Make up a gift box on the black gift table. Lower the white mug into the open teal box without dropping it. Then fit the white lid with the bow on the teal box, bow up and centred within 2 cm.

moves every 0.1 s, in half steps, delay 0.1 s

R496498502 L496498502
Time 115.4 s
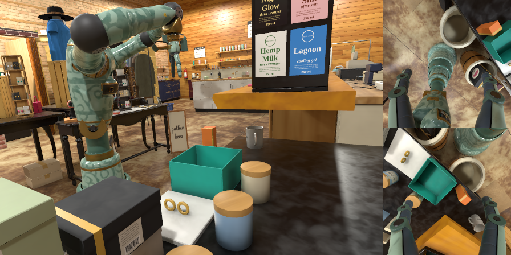C513 R489498434500600500473500596083t500451596i500549597e442471394 L482482503500600500527500404083t500550596i500451597e448450555

R496502502 L496502502
R499510502e506518502 L499512502e507520498
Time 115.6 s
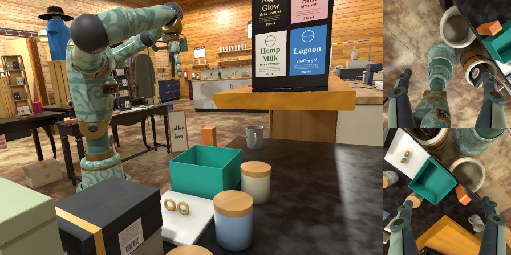C513 R488498434500600500473500596083t500451596i500549597e442471394 L482482503500600500527500404083t500550596i500451597e448450555

R499522502e509536502 L499522502e511538499
R499532502e509546502 L499532502e510546501
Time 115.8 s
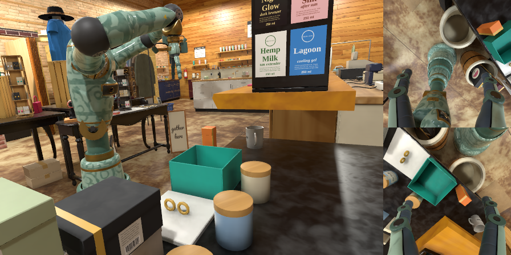C513 R489500434500600500473500596083t500450596i500549597e442473394 L482484503500600500527500404083t500550596i500451597e449452556

R496540502e507550501 L497542503e510552501
R496550502e506556500 L496550502e513558503
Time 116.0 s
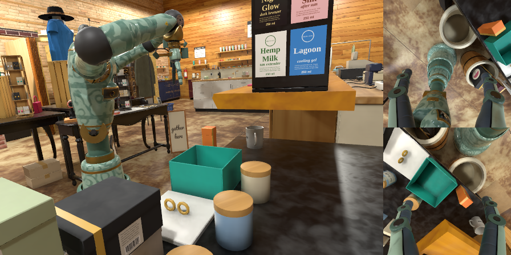C513 R489503434500600500473500596083t500450596i500549597e443478394 L482487503500600500527500404083t500550596i500451597e450457556

R499544502e507550501 L496546502e511552502
R497538500e506542502 L497538503e510546501
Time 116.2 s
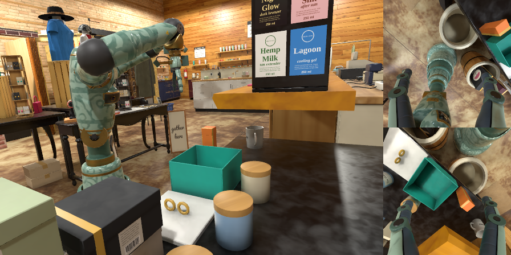C513 R489510434500600500473500596083t500450596i500549597e443485394 L482494503500600500527500404083t500550596i500451597e451463556

R496534502e506540502 L497534503e508542499
R497536503e506540502 L497536500e508544499
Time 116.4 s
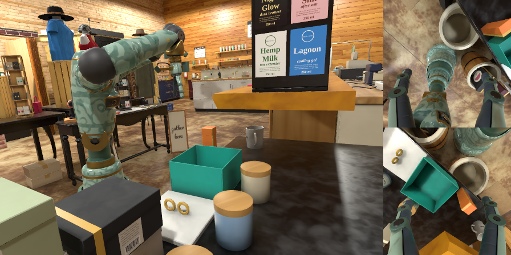C513 R489514434500600500473500596083t500450596i500549597e444489394 L482498503500600500527500404083t500550596i500451597e452468557

R499536502e507542501 L497536500e508544499
R497536500e506544502 L497538500e508546499
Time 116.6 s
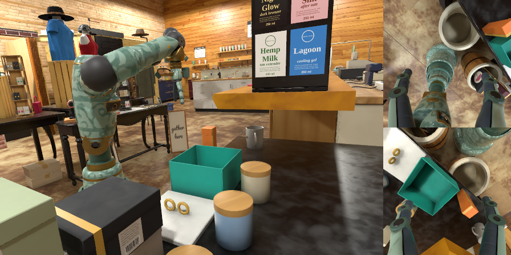C513 R489518434500600500473500596083t500450596i500549597e444494394 L482503503500600500527500404083t500550596i500451597e453473557

R497538500e507546501 L496540502e510548501
R499540502e507546501 L497540503e510548501
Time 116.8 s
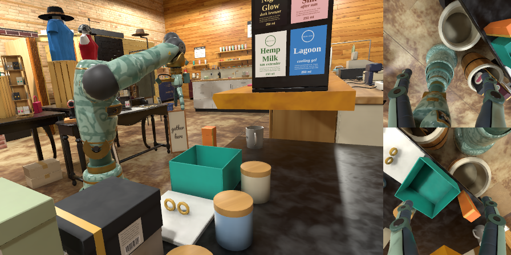C513 R489523434500600500473500596083t500450596i500549597e444499394 L482507503500600500527500404083t500550596i500451597e454478557

R497540503e507544501 L497540503e510548501
R496538502e506544502 L497538500e510548501
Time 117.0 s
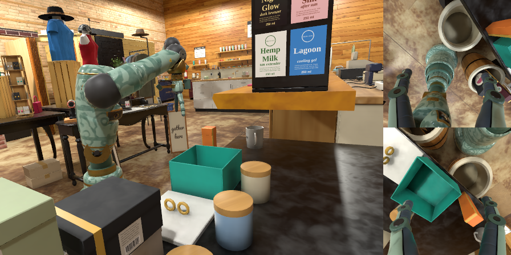C513 R489528434500600500473500596083t500450596i500549597e445504394 L482512503500600500527500404083t500550596i500451597e454483558

R497540500e506546502 L497540500e510548501
R497542500e506546502 L496542502e510550501
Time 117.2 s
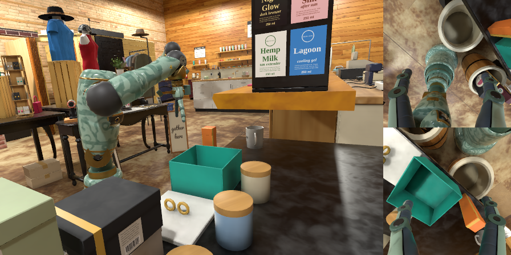C513 R489532434500600500473500596083t500450596i500549597e445509394 L482516503500600500527500404083t500550596i500451597e455489558

R496542502e506546502 L496542502e511552502
R496540502e504546501 L496542502e513552501
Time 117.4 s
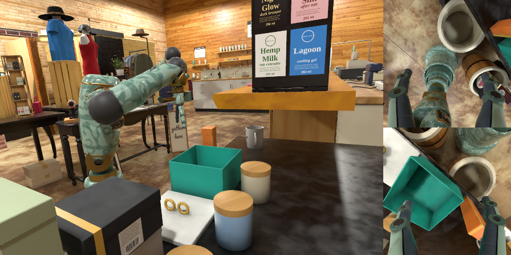C513 R489537434500600500473500596083t500450596i500549597e445515394 L482521503500600500527500404083t500550596i500451597e456494558

R497536500e506544502 L497538500e511550499
R497528500e509542502 L497528500e510544498
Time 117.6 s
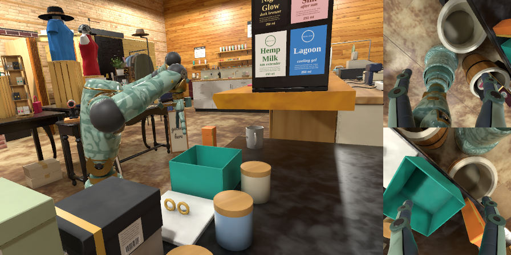C513 R489542434500600500473500596083t500450596i500549597e445520394 L482526503500600500527500404083t500550596i500451597e458500558

R496516502e507528501 L496516502e507532498
Re504510501 Le504516498
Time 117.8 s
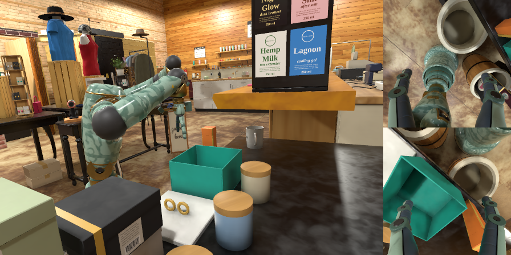C513 R489545434500600500473500596083t500450596i500549597e446525394 L482529503500600500527500404083t500550596i500451597e459504558

hold
hold
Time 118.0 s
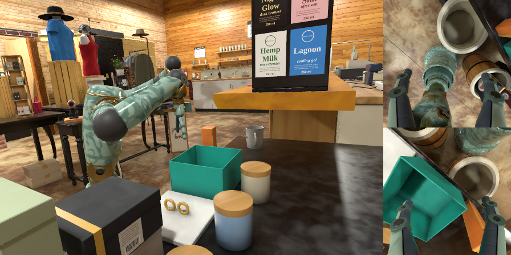C513 R488545434500600500473500596083t500450596i500549597e446526394 L482529503500600500527500404083t500550596i500451597e459506558

hold
hold
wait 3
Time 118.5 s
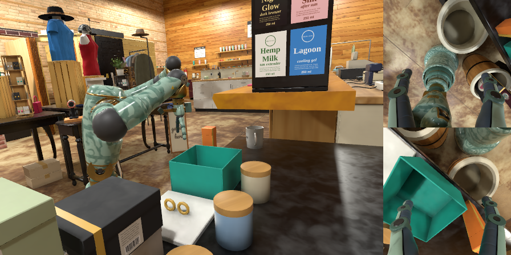C513 R488545434500600500473500596083t500450596i500549597e446526394 L482529503500600500527500404083t500550596i500451597e459506558

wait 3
R507494525504526493500
R519488548508554488500
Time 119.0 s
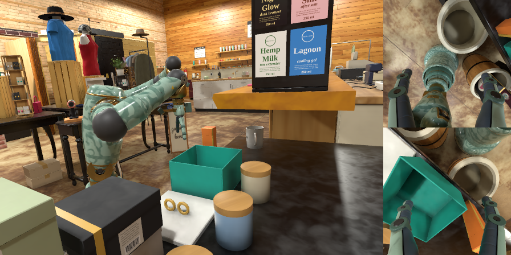C513 R489545434501600501476500597083t500450596i500549597e446526394 L482529503500600500527500404083t500550596i500451597e459506558

R527484563512568484500
R532484570516576482500
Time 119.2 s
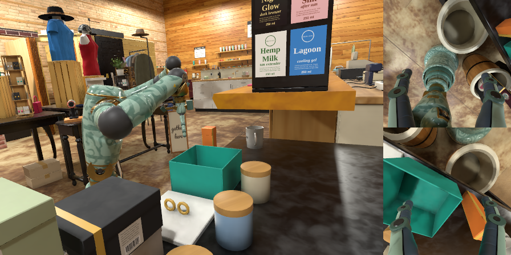C513 R492543441506600503499497600083t500450596i500549597e449525395 L482529503500600500527500404083t500550596i500451597e459506558

R535488573520580486500
R537490573525582487500
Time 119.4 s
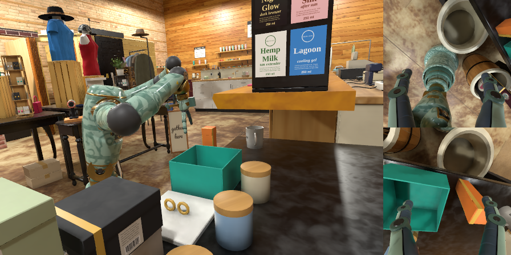C513 R496542449514599507528489595083t500450596i500549597e454524398 L482529503500600500527500404083t500550596i500451597e459506558

R540496570527582487500
R543500567529580488500e540488533
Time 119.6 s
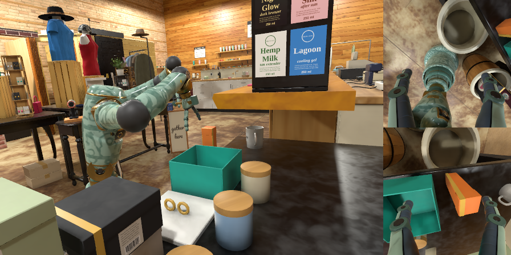C513 R500541457522597511555479581083t500450596i500549597e459522401 L482529503500600500527500404083t500550596i500451597e459506558

R547506565533578489500e538488533
R551510563536576492500
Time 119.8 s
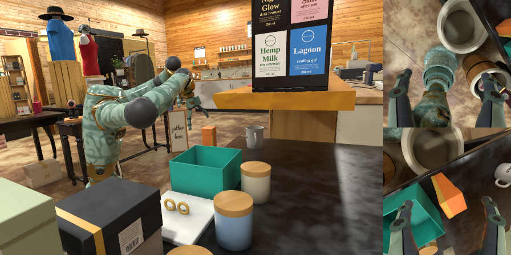C513 R506542464530595514575468558083t500450596i500549597e464521404 L482529503500600500527500404083t500550596i500451597e459506558

R553514557538576493500
R555518556542574494500
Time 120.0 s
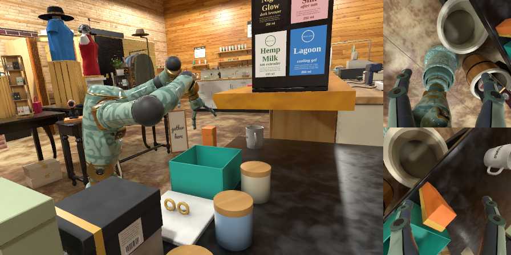C513 R512543471537591518587460529083t500450596i500549597e468521408 L482529503500600500527500404083t500550596i500451597e459506558

R555520553546572496500
R557522550548570497500
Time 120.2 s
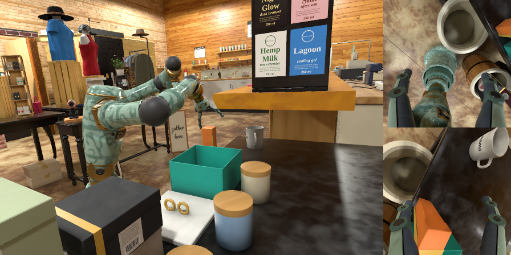C513 R519545477544587521590456497083t500450596i500549597e472522412 L482529503500600500527500404083t500550596i500451597e459506558

R558524549551568497500
R560524547552568498500
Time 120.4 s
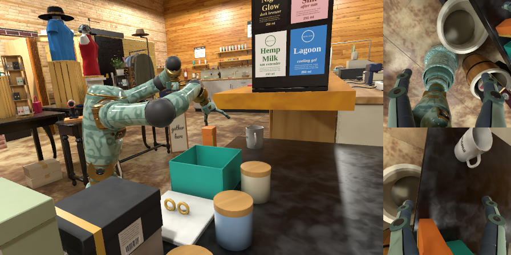C513 R526548482550583525584459466083t500450596i500549597e475524416 L482529503500600500527500404083t500550596i500451597e459506558

R561524546555566501500
R560526544557560502500e525526541
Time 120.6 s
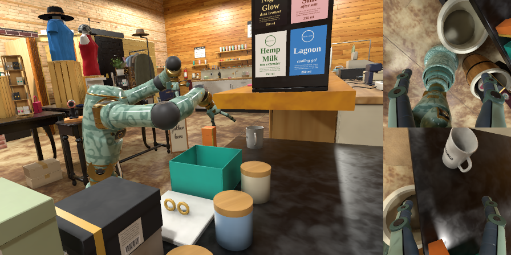C513 R533551488557577527572469438083t500450596i500549597e478526420 L482529503500600500527500404083t500550596i500451597e459506558

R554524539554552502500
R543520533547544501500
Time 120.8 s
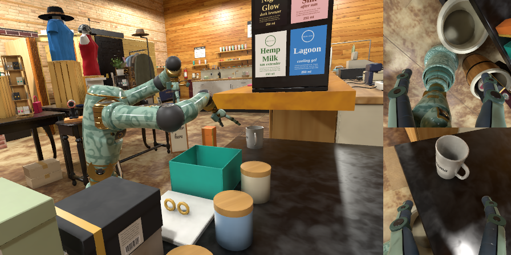C513 R540554492563572530556485419083t500450596i500549597e481529424 L482529503500600500527500404083t500550596i500451597e459506558

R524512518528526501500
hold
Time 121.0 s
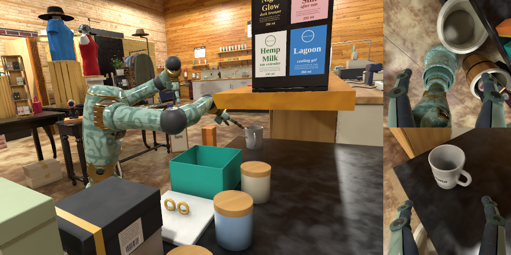C513 R544556495567568532544499410083t500450596i500549597e482532427 L482529503500600500527500404083t500550596i500451597e459506558

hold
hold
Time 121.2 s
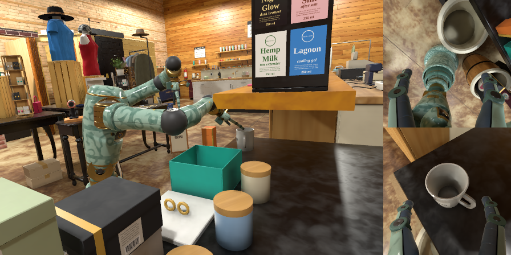C513 R545556496567567532543501409083t500450596i500549597e483533428 L482529503500600500527500404083t500550596i500451597e459506558

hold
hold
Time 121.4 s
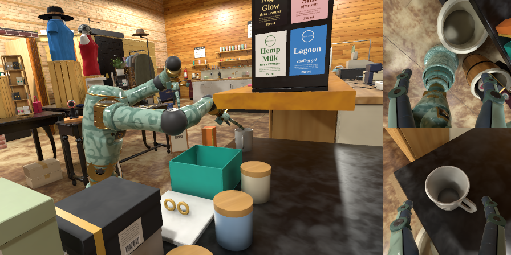C513 R544556496567567532543501410083t500450596i500549597e483533428 L482529503500600500527500404083t500550596i500451597e459506558

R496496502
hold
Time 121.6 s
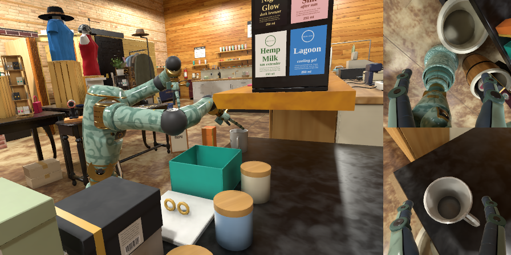C513 R544556496567567532543500410083t500450596i500549597e483533428 L482529503500600500527500404083t500550596i500451597e459506558

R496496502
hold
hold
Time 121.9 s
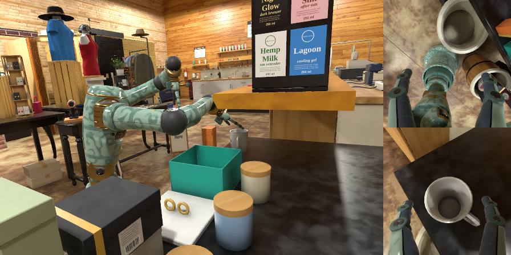C513 R544556496567567532543500410083t500450596i500549597e483533428 L482529503500600500527500404083t500550596i500451597e459506558

R505514504495500509500
R510528506491502519500
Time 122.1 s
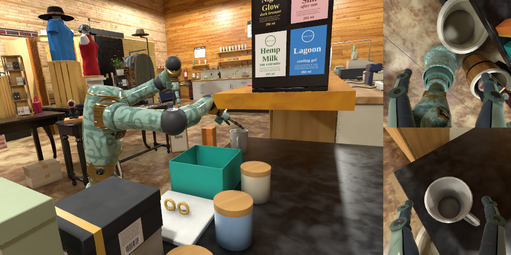C513 R544556496566568532543500410083t500450596i500549597e483533428 L482529503500600500527500404083t500550596i500451597e459506558

R513530506490502520500
R512526505491502516500
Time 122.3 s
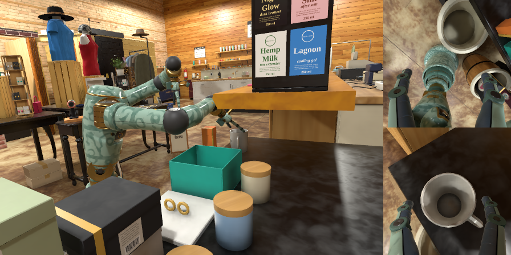C513 R546560496561574528542500409083t500450596i500549597e484533431 L482529503500600500527500404083t500550596i500451597e459506558

R507522504496502510500
R505518504499502504500
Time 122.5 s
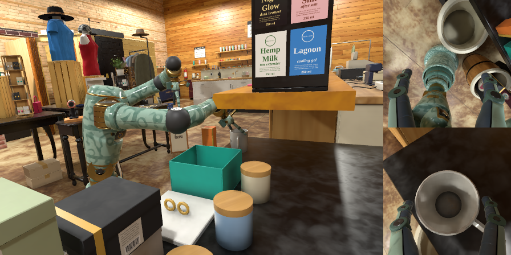C513 R547563497557578526541500409083t500450596i500549597e485534434 L482529503500600500527500404083t500550596i500451597e459506558

R503510503
hold
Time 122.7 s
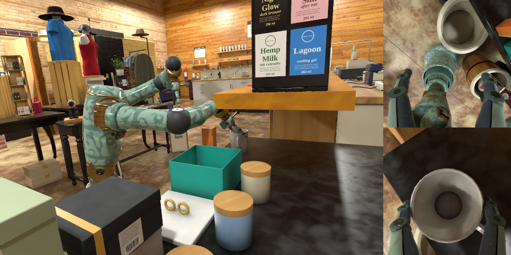C513 R548565497556579525541501409083t500450596i500549597e486535435 L482529503500600500527500404083t500550596i500451597e459506558

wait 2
Rt500505500i500495500
hold
Rt500505500
Rt500504500i500496500
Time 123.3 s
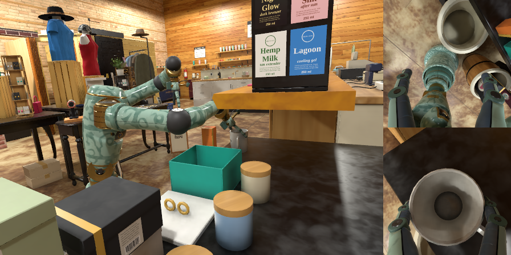C513 R548565497556579525541501409079t500455597i500544597e486535436 L482529503500600500527500404083t500550596i500451597e459506558

Rt500504500i500496500
Rt500499500i500496500
Rt500504501i500493501
Rt500515502i500477501
Rt500528501i500462497
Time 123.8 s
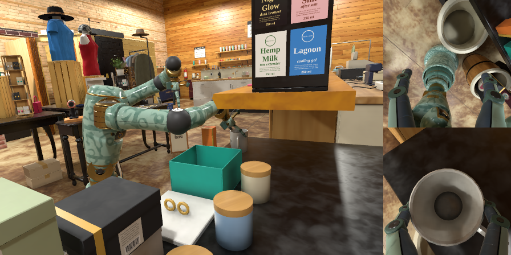C513 R548565497556579525541500409075t500456596i500542597e486535436 L482529503500600500527500404083t500550596i500451597e459506558

Rt500530500i500457494
R494488500t500529498i500456492
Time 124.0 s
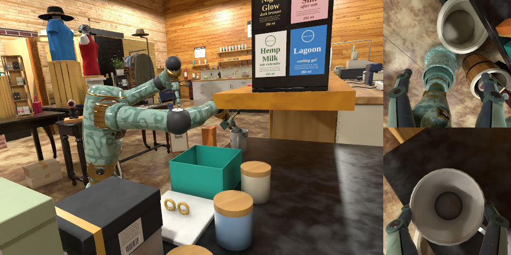C513 R548565497556579525541500409071t500460597i500541597e486535436 L482529503500600500527500404083t500550596i500451597e459506558

R487470499t500527498i500455491
R472448499500502500500i500454491
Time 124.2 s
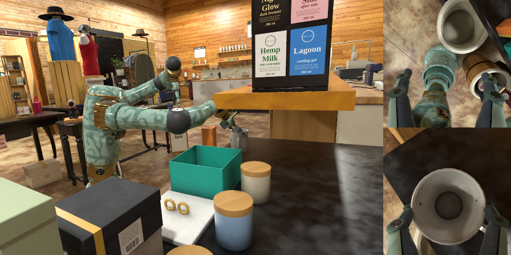C513 R548564497556579525541500409069t500462597i500542597e486535436 L482529503500600500527500404083t500550596i500451597e459506558

R450432496500506500500t500525498i500455492e495466482
R436424491500510500500
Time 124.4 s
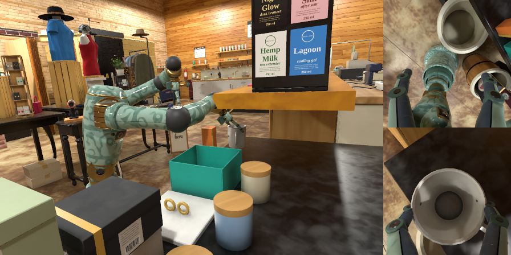C513 R544558497556579525540501408070t500461597i500542597e485533434 L482529503500600500527500404083t500550596i500451597e459506558

R428426488500512500500
R427428484499512502500
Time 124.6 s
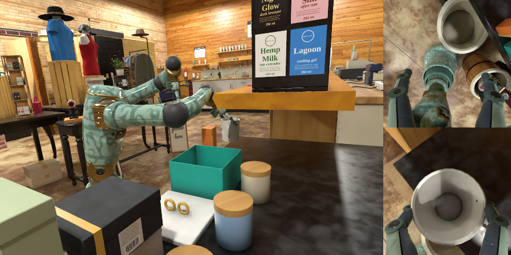C513 R537550495557579522536501407070t500461597i500542597e484528431 L482529503500600500527500404083t500550596i500451597e459506558

R431424479499514502500
R436424470500514500500
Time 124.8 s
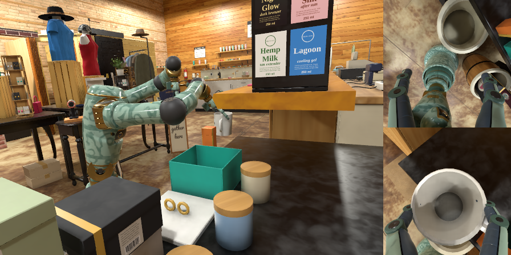C513 R529542493558579519531500405070t500461597i500542597e483525428 L482529503500600500527500404083t500550596i500451597e459506558

R439424463500512500500e481464476 Le501502498
R442428454500512500500e477466469
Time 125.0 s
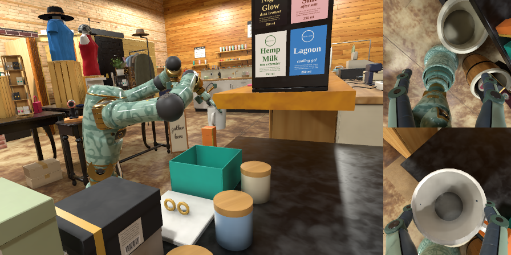C513 R522534489559579517526501403070t500461597i500542597e481521426 L482529503500600500527500404083t500550596i500451597e459506558

R444438443500514500500e474476466
R446450431500514500500e466484457
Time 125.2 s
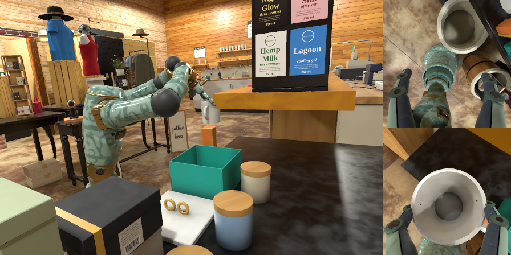C513 R516526483560579514521501402070t500461597i500542597e478517422 L482529503500600500527500404083t500550596i500451597e459506558

R447464424499512502500e458494447
R451480417499512502500e451504444
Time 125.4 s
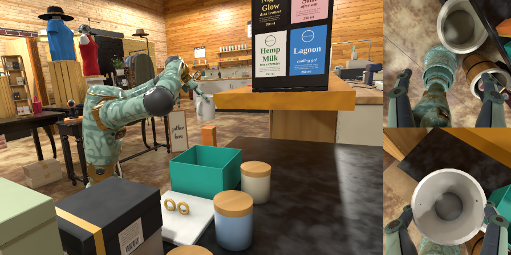C513 R511522475561579511516501401070t500461597i500542597e474516417 L482529503500600500527500404083t500550596i500451597e459506558

R456494414498512499500
R464506410498512499500
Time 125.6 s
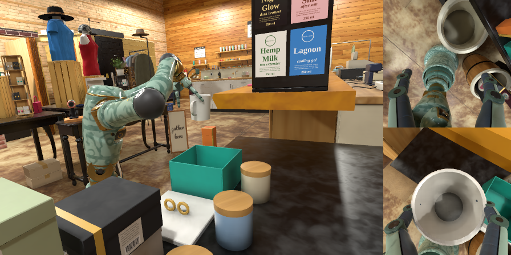C513 R506521465561579507512500401070t500461597i500542597e469516410 L482529503500600500527500404083t500550596i500451597e459506558

R473516407500514500500
R485522407500514500500
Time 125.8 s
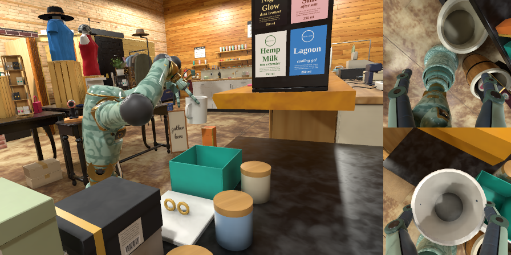C513 R502522455562579504507500400070t500461597i500542597e461519403 L482529503500600500527500404083t500550596i500451597e459506558

R498528408500512500500
R510532410500512500500
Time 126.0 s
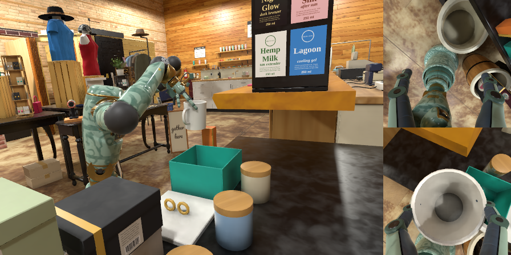C513 R501525444562579501502500400070t500461597i500542597e452522397 L482529503500600500527500404083t500550596i500451597e459506558

R521534412499512502500
R527532420499512502500
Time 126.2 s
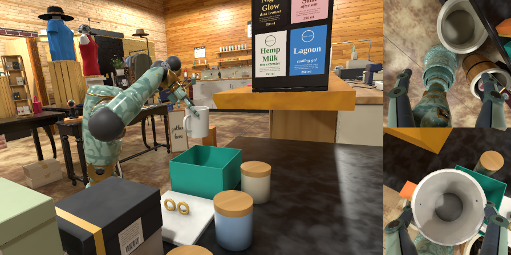C513 R503529434561579499497501400070t500461597i500542597e444525393 L482529503500600500527500404083t500550596i500451597e459506558

R530528433500512500500
R522518453498508499500
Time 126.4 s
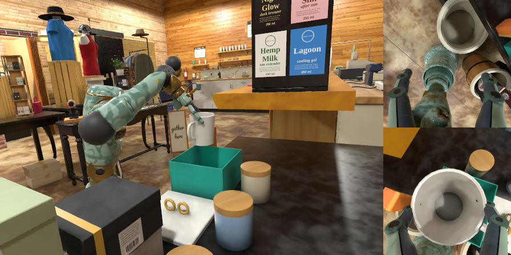C513 R507533426561579496492500400070t500461597i500542597e438527391 L482529503500600500527500404083t500550596i500451597e459506558

R509506481
hold
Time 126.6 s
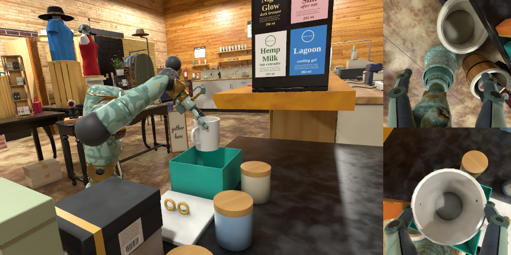C513 R509535421561579494490500400070t500461597i500542597e436527391 L482529503500600500527500404083t500550596i500451597e459506558

hold
hold
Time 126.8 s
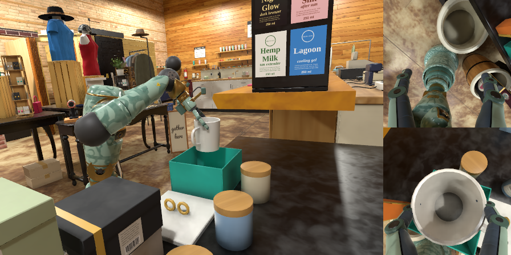C513 R509535421561579494490500400070t500461597i500542597e436527391 L482529503500600500527500404083t500550596i500451597e459506558

hold
hold
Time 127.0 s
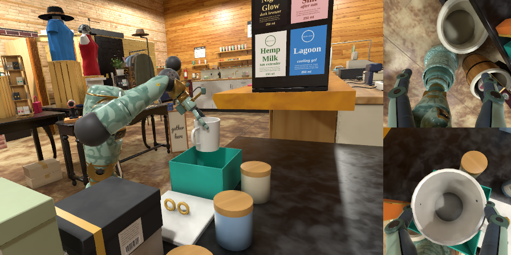C513 R509535421561579494490500400070t500461597i500542597e436527391 L482529503500600500527500404083t500550596i500451597e459506558

R497494503
hold
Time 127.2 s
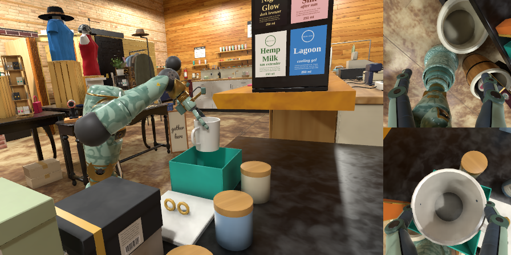C513 R509535421561579494490500400070t500461597i500542597e436527391 L482529503500600500527500404083t500550596i500451597e459506558

hold
hold
R496530502
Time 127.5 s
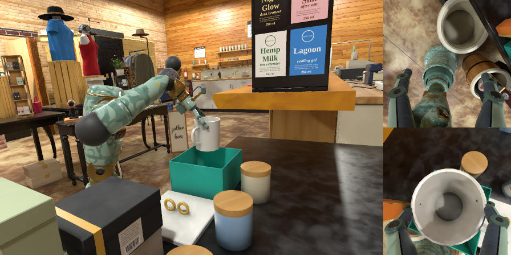C513 R509535421561579494490500400070t500461597i500542597e436527391 L482529503500600500527500404083t500550596i500451597e459506558

R496562502
R497580500
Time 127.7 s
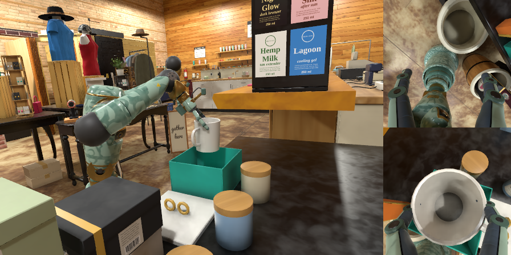C513 R509538422561579494490500400070t500461597i500542597e435527391 L482529503500600500527500404083t500550596i500451597e459506558

R497586500e483508495
R496574502e491512498
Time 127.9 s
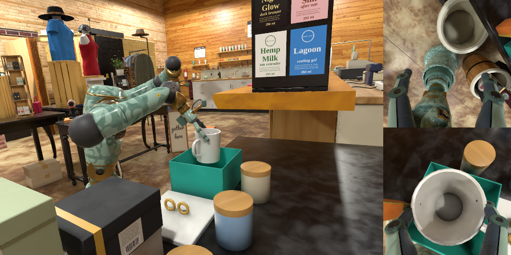C513 R509544421561579494490500400070t500461597i500542597e432528390 L482529503500600500527500404083t500550596i500451597e459506558

R496558502e497506500
R497542500
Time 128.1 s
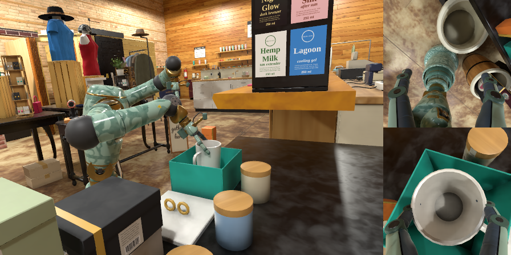C513 R509556421561579494490500400070t500461597i500542597e430529390 L482529503500600500527500404083t500550596i500451597e459506558

R497528500
R497518503
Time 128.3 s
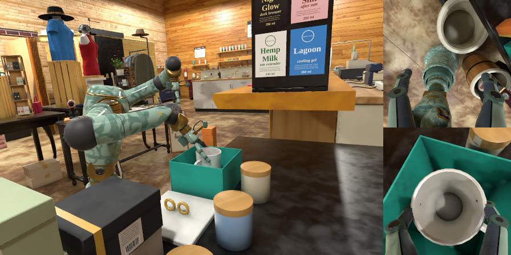C513 R509561421561579494490500400070t500461597i500542597e430529390 L482529503500600500527500404083t500550596i500451597e459506558

R497514503t500519500i500465497
R497506500t500507501i500488502
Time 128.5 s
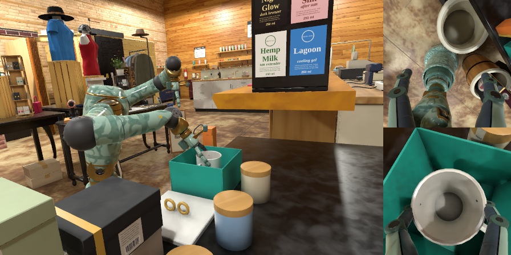C513 R509564421561579494490500400070t500461597i500542597e430529390 L482529503500600500527500404083t500550596i500451597e459506558

Rt500499500i500501500
Rt500497500i500503500
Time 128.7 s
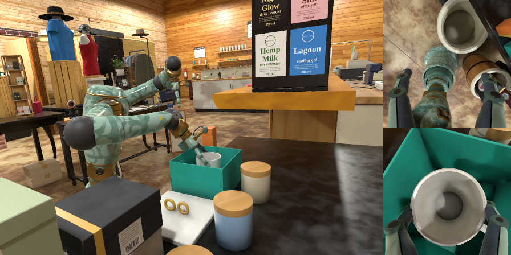C513 R509565422561579494490500400071t500460596i500542597e430529390 L482529503500600500527500404083t500550596i500451597e459506558

Rt500496500i500505500
R499500502t500492500i500506500
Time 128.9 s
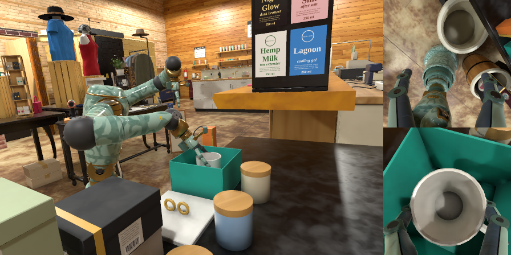C513 R509565421561579494490500400075t500458596i500544597e430529390 L482529503500600500527500404083t500550596i500451597e459506558

Rt500492500i500504500
Rt500495500
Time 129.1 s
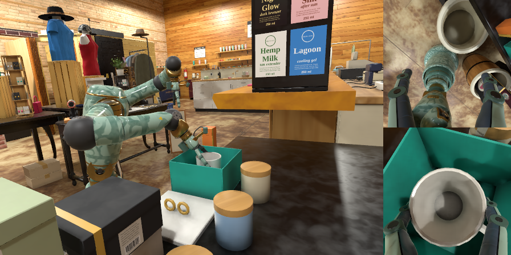C513 R509565421561579494490500400082t500454596i500548597e430529390 L482529503500600500527500404083t500550596i500451597e459506558

Rt500499500
Rt500501500
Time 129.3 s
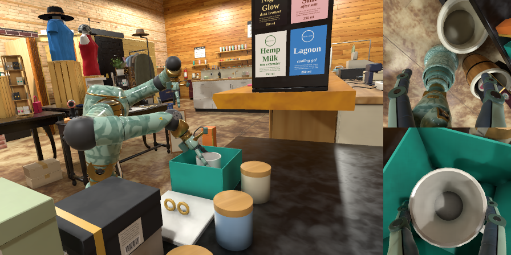C513 R509565421561579494490500400083t500450596i500549597e430529390 L482529503500600500527500404083t500550596i500451597e459506558

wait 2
R494462500
R490428496500502500500t500504500i500494500
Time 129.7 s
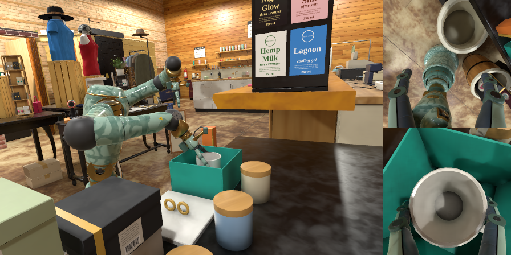C513 R509564421561579494490500400083t500450596i500549597e430529390 L482529503500600500527500404083t500550596i500451597e459506558

R473422473503506503500t500513500i500488500
R454434449503512505500i500489500
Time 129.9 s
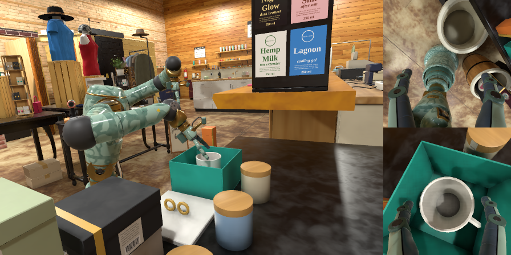C513 R508556420561579493489500401083t500452596i500546597e429529390 L482529503500600500527500404083t500550596i500451597e459506558

R440458432502518507500t500511500i500490500
R434480421503522508500t500507500i500489500e436512503
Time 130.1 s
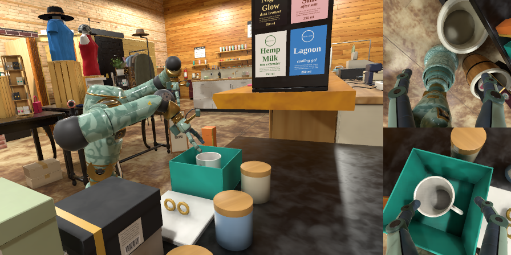C513 R502549413558581491484501401066t500462596i500538597e424529389 L482529503500600500527500404083t500550596i500451597e459506558

R432498417503524508500t500506500i500489500
R434512418503524508500t500505500i500489500
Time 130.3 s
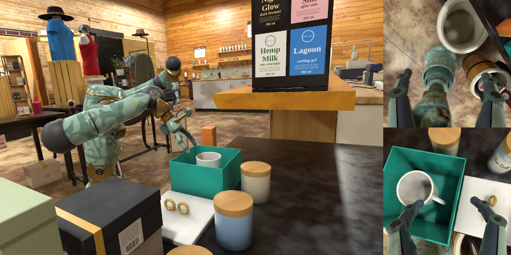C513 R495548404555583487475502403056t500466596i500532597e416530389 L482529503500600500527500404083t500550596i500451597e459506558

R435530422501524508500t500505500i500489500
R440548432499524507500t500506500i500495500
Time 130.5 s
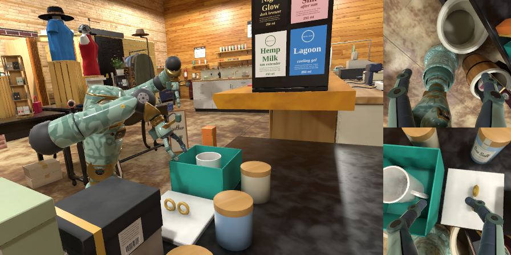C513 R488550395551585483466502406047t500469596i500526597e408531391 L482529503500600500527500404083t500550596i500451597e459506558

R451558447500524506500t500507500i500495500e456512514
R462556461500520506500t500508500i500496500e472514510
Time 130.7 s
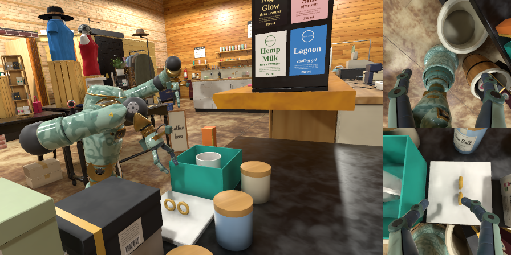C513 R481557388547586479457501410039t500472596i500522597e401531392 L482529503500600500527500404083t500550596i500451597e459506558

R477534480500510503500t500502500i500495499
Rt500510498i500482495
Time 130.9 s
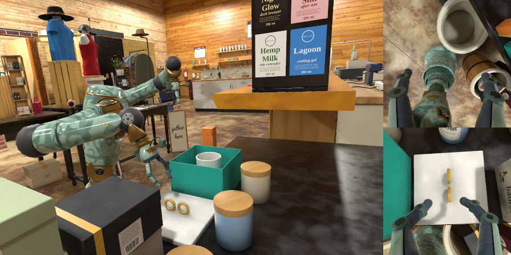C513 R478562384544587476452500413032t500477596i500520597e397533394 L482529503500600500527500404083t500550596i500451597e459506558

Rt500504499i500493498
R499498502t500514496i500483493
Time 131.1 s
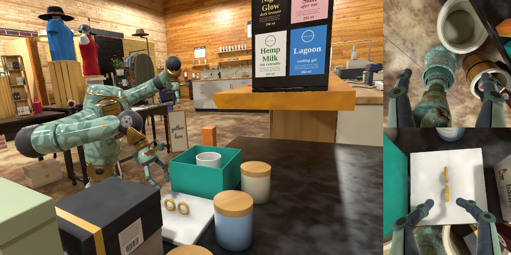C513 R478563384544587476451500413021t500481596i500512595e396534394 L482529503500600500527500404083t500550596i500451597e459506558

R500502500t500503501i500505502
R515520492t500501500i500500501
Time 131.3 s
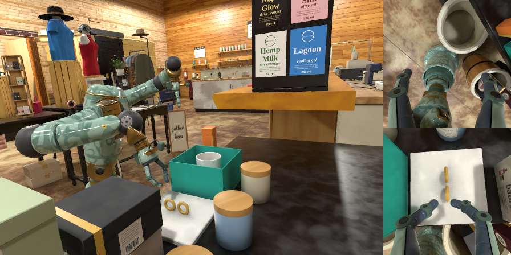C513 R478563383544587476451500413009t500486594i500506593e396534394 L482529503500600500527500404083t500550596i500451597e459506558

R531540482t500497502i500509504
R531546482
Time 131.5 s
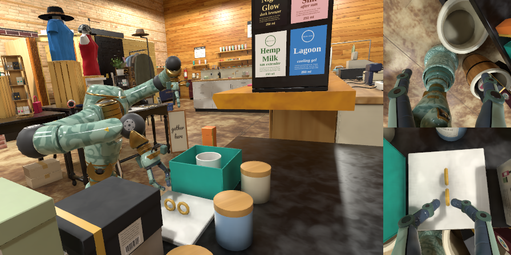C513 R480567382544587476451500413013t500486595i500510595e397534394 L482529503500600500527500404083t500550596i500451597e459506558

R522542487
R511532494
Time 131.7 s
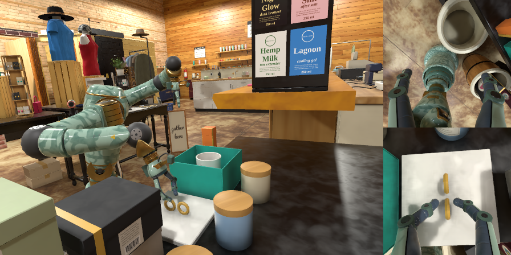C513 R484572380544587476451500413018t500485596i500513597e401534392 L482529503500600500527500404083t500550596i500451597e459506558

R504524498
R500512500
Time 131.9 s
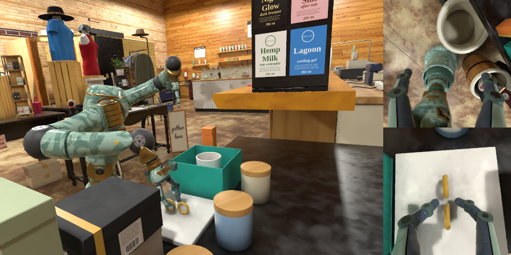C513 R485575379544587476451500413019t500485596i500514597e403534392 L482529503500600500527500404083t500550596i500451597e459506558

hold
hold
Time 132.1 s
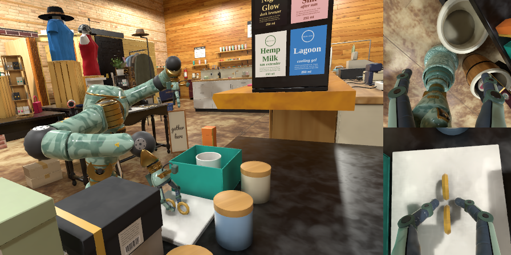C513 R485577379544587476451500413019t500485596i500515597e403534392 L482529503500600500527500404083t500550596i500451597e459506558

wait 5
Rt500504500i500495500
hold
Rt500504500i500495500
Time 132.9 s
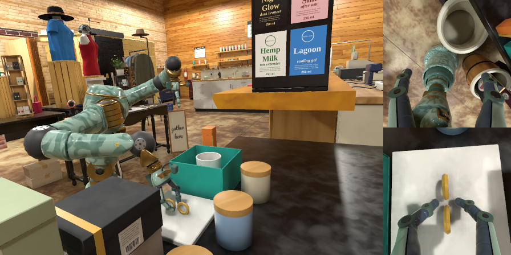C513 R485577379544587476451500413018t500485596i500514597e403534392 L482529503500600500527500404083t500550596i500451597e459506558

Rt500504500i500495500
Rt500504500i500495500
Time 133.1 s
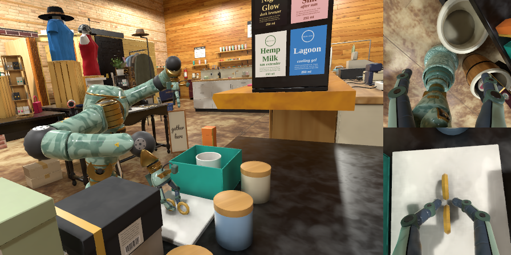C513 R485577379544587476451500413011t500488596i500510597e403534392 L482529503500600500527500404083t500550596i500451597e459506558

Rt500505500i500495500
Rt500503499i500495498
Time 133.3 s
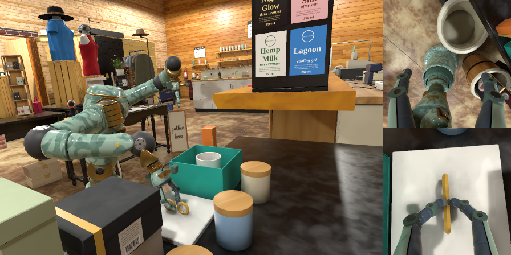C513 R485577379544587476451500413007t500490597i500509598e403534392 L482529503500600500527500404083t500550596i500451597e459506558

Rt500509496i500486493
R498500499t500514492i500478486
Rt500516491i500477485
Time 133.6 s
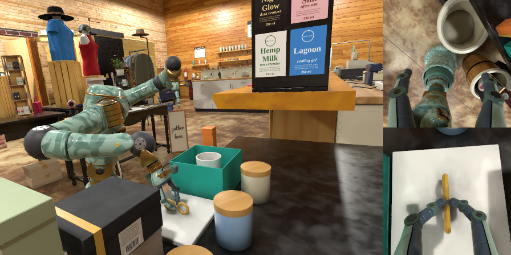C513 R485577379544587476451500413006t500491596i500508597e403534392 L482529503500600500527500404083t500550596i500451597e459506558

R499486502t500516491i500476485
R499462502i500477486e503502500
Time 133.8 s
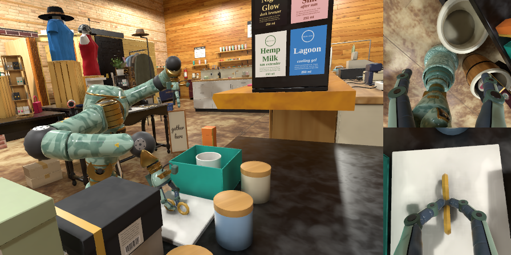C513 R485576379544587476451500413004t500492596i500507596e403534392 L482529503500600500527500404083t500550596i500451597e459506558

R500434500
R504408498
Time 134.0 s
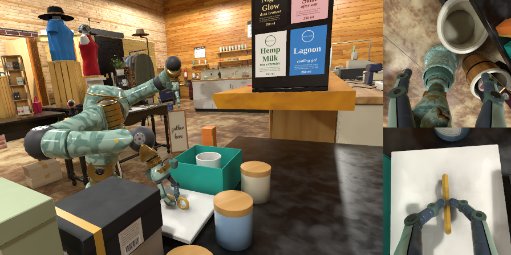C513 R485571379544587476451500413004t500492596i500507596e403534392 L482529503500600500527500404083t500550596i500451597e459506558

R506394500
R509390502e533484492
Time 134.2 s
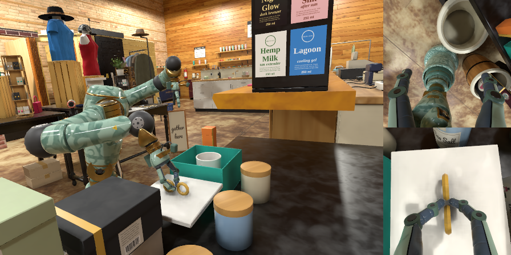C513 R486560379544587476451500413004t500492596i500507596e404533392 L482529503500600500527500404083t500550596i500451597e459506558

R515392510e549488490
R523396523
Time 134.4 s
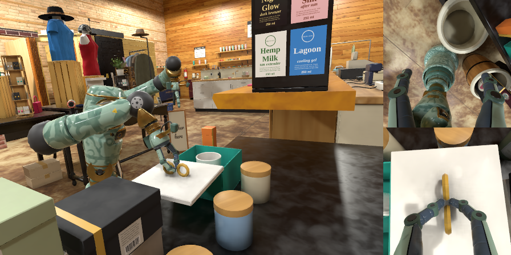C513 R487549379544587476451500413004t500492596i500507596e407531391 L482529503500600500527500404083t500550596i500451597e459507558

R531418546
R540454575
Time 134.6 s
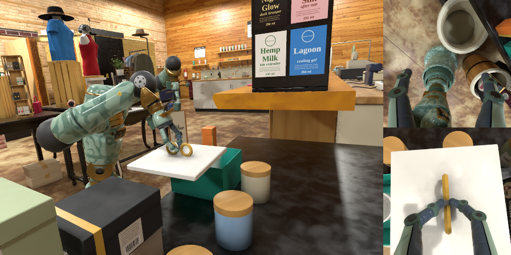C513 R490538382544587476451501413004t500492596i500507596e413529390 L482529503500600500527500404083t500550596i500451597e459506558

R544486589
R543516594
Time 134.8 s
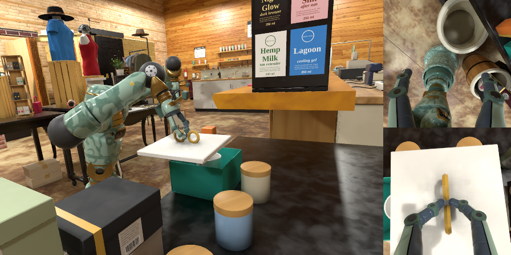C513 R496534392544587476451500413004t500492596i500507596e421527389 L482529503500600500527500404083t500550596i500451597e459506558

R540532594
R537540594
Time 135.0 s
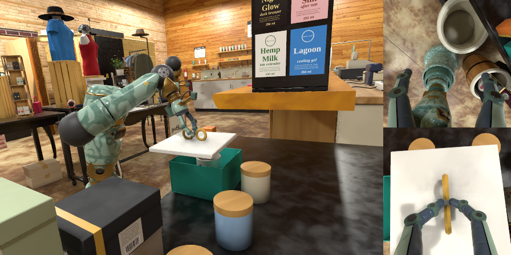C513 R500537402544587476451500413004t500492596i500507596e427526389 L482529503500600500527500404083t500550596i500451597e459506558

R532540584
R526534568
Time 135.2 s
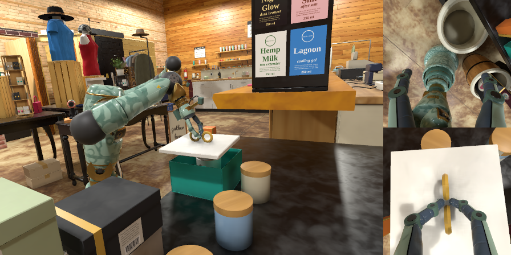C513 R505542412544587476451500413004t500492596i500507596e434526390 L482529503500600500527500404083t500550596i500451597e459506558

R516522543
R505506518
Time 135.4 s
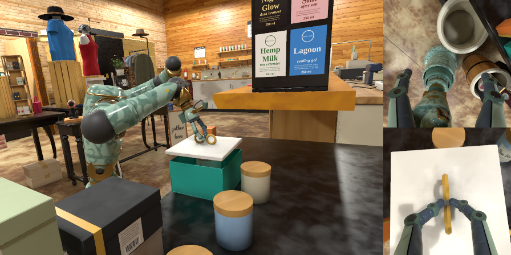C513 R507546418544587476451500413004t500492596i500507596e440526392 L482529503500600500527500404083t500550596i500451597e459506558

hold
hold
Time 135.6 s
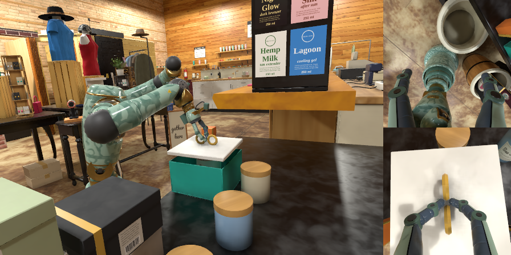C513 R508546419544587476451500413004t500492596i500507596e441526392 L482529503500600500527500404083t500550596i500451597e459506558

R499508502
R497520503
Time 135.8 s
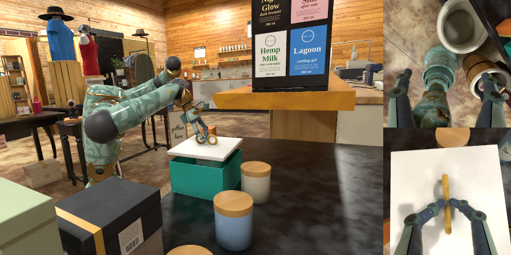C513 R508546419544587476451500413004t500492596i500507596e441526392 L482529503500600500527500404083t500550596i500451597e459506558

R496520502
R497516500
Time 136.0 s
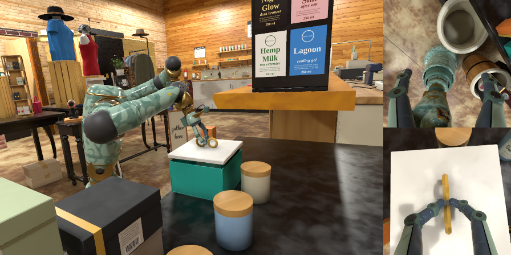C513 R508549420544587476451500413004t500492596i500507596e441526392 L482529503500600500527500404083t500550596i500451597e459506558

R497512500
R499508502
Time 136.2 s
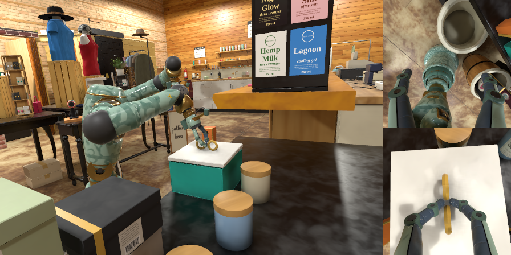C513 R508551420544587476451500413004t500492596i500507596e440527392 L482529503500600500527500404083t500550596i500451597e459506558

R499504502
hold
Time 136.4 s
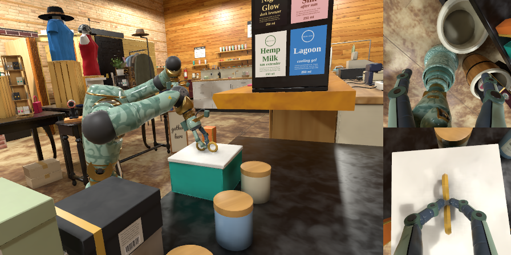C513 R508552420544587476451500413004t500492596i500507596e440527392 L482529503500600500527500404083t500550596i500451597e459506558

hold
Rt500508496i500487494
Rt500501500i500499500
Rt500498500i500502500
Rt500496500i500504500
hold
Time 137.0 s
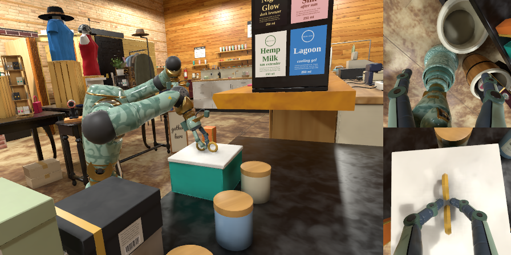C513 R508552420544587476451500413007t500490596i500509597e440527392 L482529503500600500527500404083t500550596i500451597e459506558

Rt500498500
Ri500502500
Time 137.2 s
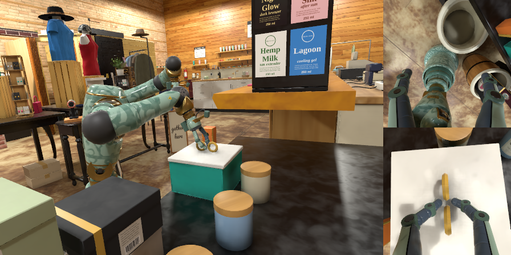C513 R508552420544587476451500413012t500488596i500510597e440527392 L482529503500600500527500404083t500550596i500451597e459506558

hold
R496482502t500488500i500513500
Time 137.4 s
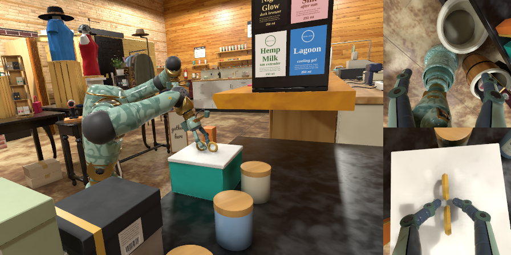C513 R508552420544587476451500413013t500487596i500512597e440527392 L482529503500600500527500404083t500550596i500451597e459506558

R496456502t500485500i500515500
R486436507t500487500
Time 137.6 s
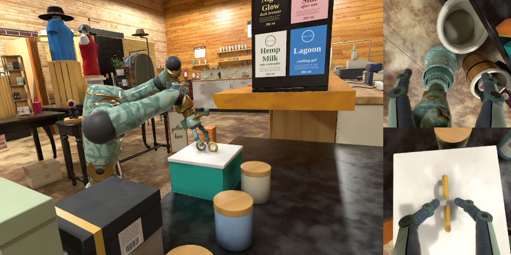C513 R508549420544587476451500413024t500482596i500517597e440526392 L482529503500600500527500404083t500550596i500451597e459506558

R466430515
R452436522
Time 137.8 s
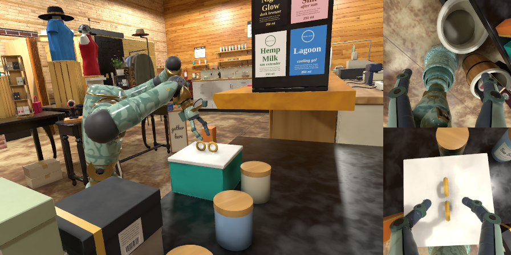C513 R506542420544587476451501413040t500474596i500525597e441526392 L482529503500600500527500404083t500550596i500451597e459506558

R448452523
R457470518i500501500
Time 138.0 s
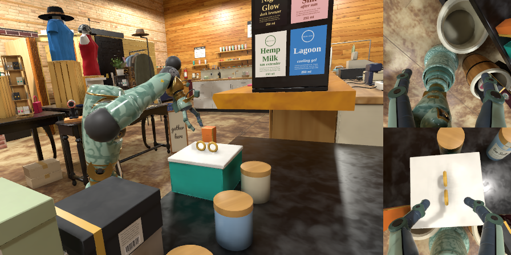C513 R500536423544587476451500413043t500473596i500526597e442525392 L482529503500600500527500404083t500550596i500451597e459506558

hold
R495496503
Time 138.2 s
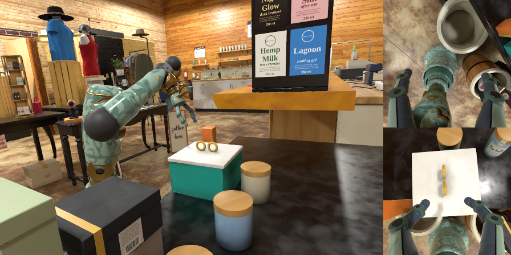C513 R497533424544587476451500413043t500473596i500527597e441525392 L482529503500600500527500404083t500550596i500451597e459506558

hold
hold
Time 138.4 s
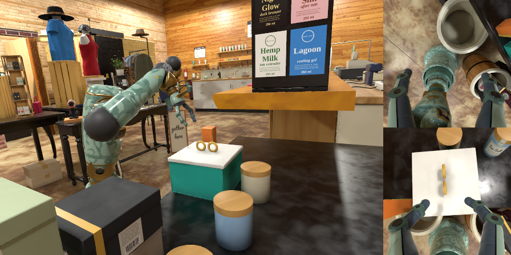C513 R497533424544587476451500413043t500473596i500527597e441525392 L482529503500600500527500404083t500550596i500451597e459506558

hold
hold
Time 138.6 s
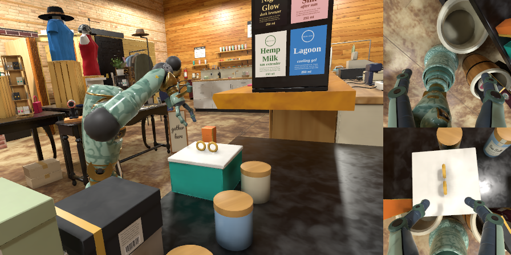C513 R497533424544587476451500413043t500473596i500527597e441525392 L482529503500600500527500404083t500550596i500451597e459506558

hold
hold
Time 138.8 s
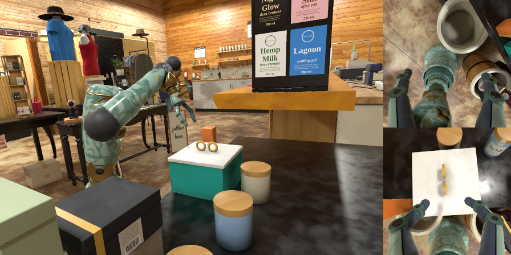C513 R497533424544587476451500413043t500473596i500527597e441525392 L482529503500600500527500404083t500550596i500451597e459506558

hold
hold
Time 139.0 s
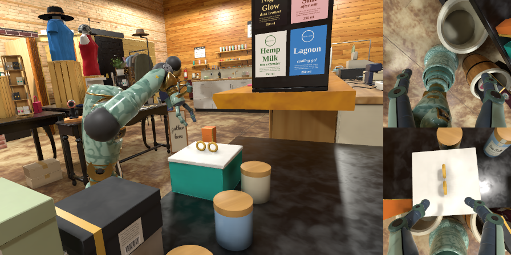C513 R497533424544587476451500413043t500473596i500527597e441525392 L482529503500600500527500404083t500550596i500451597e459506558

done
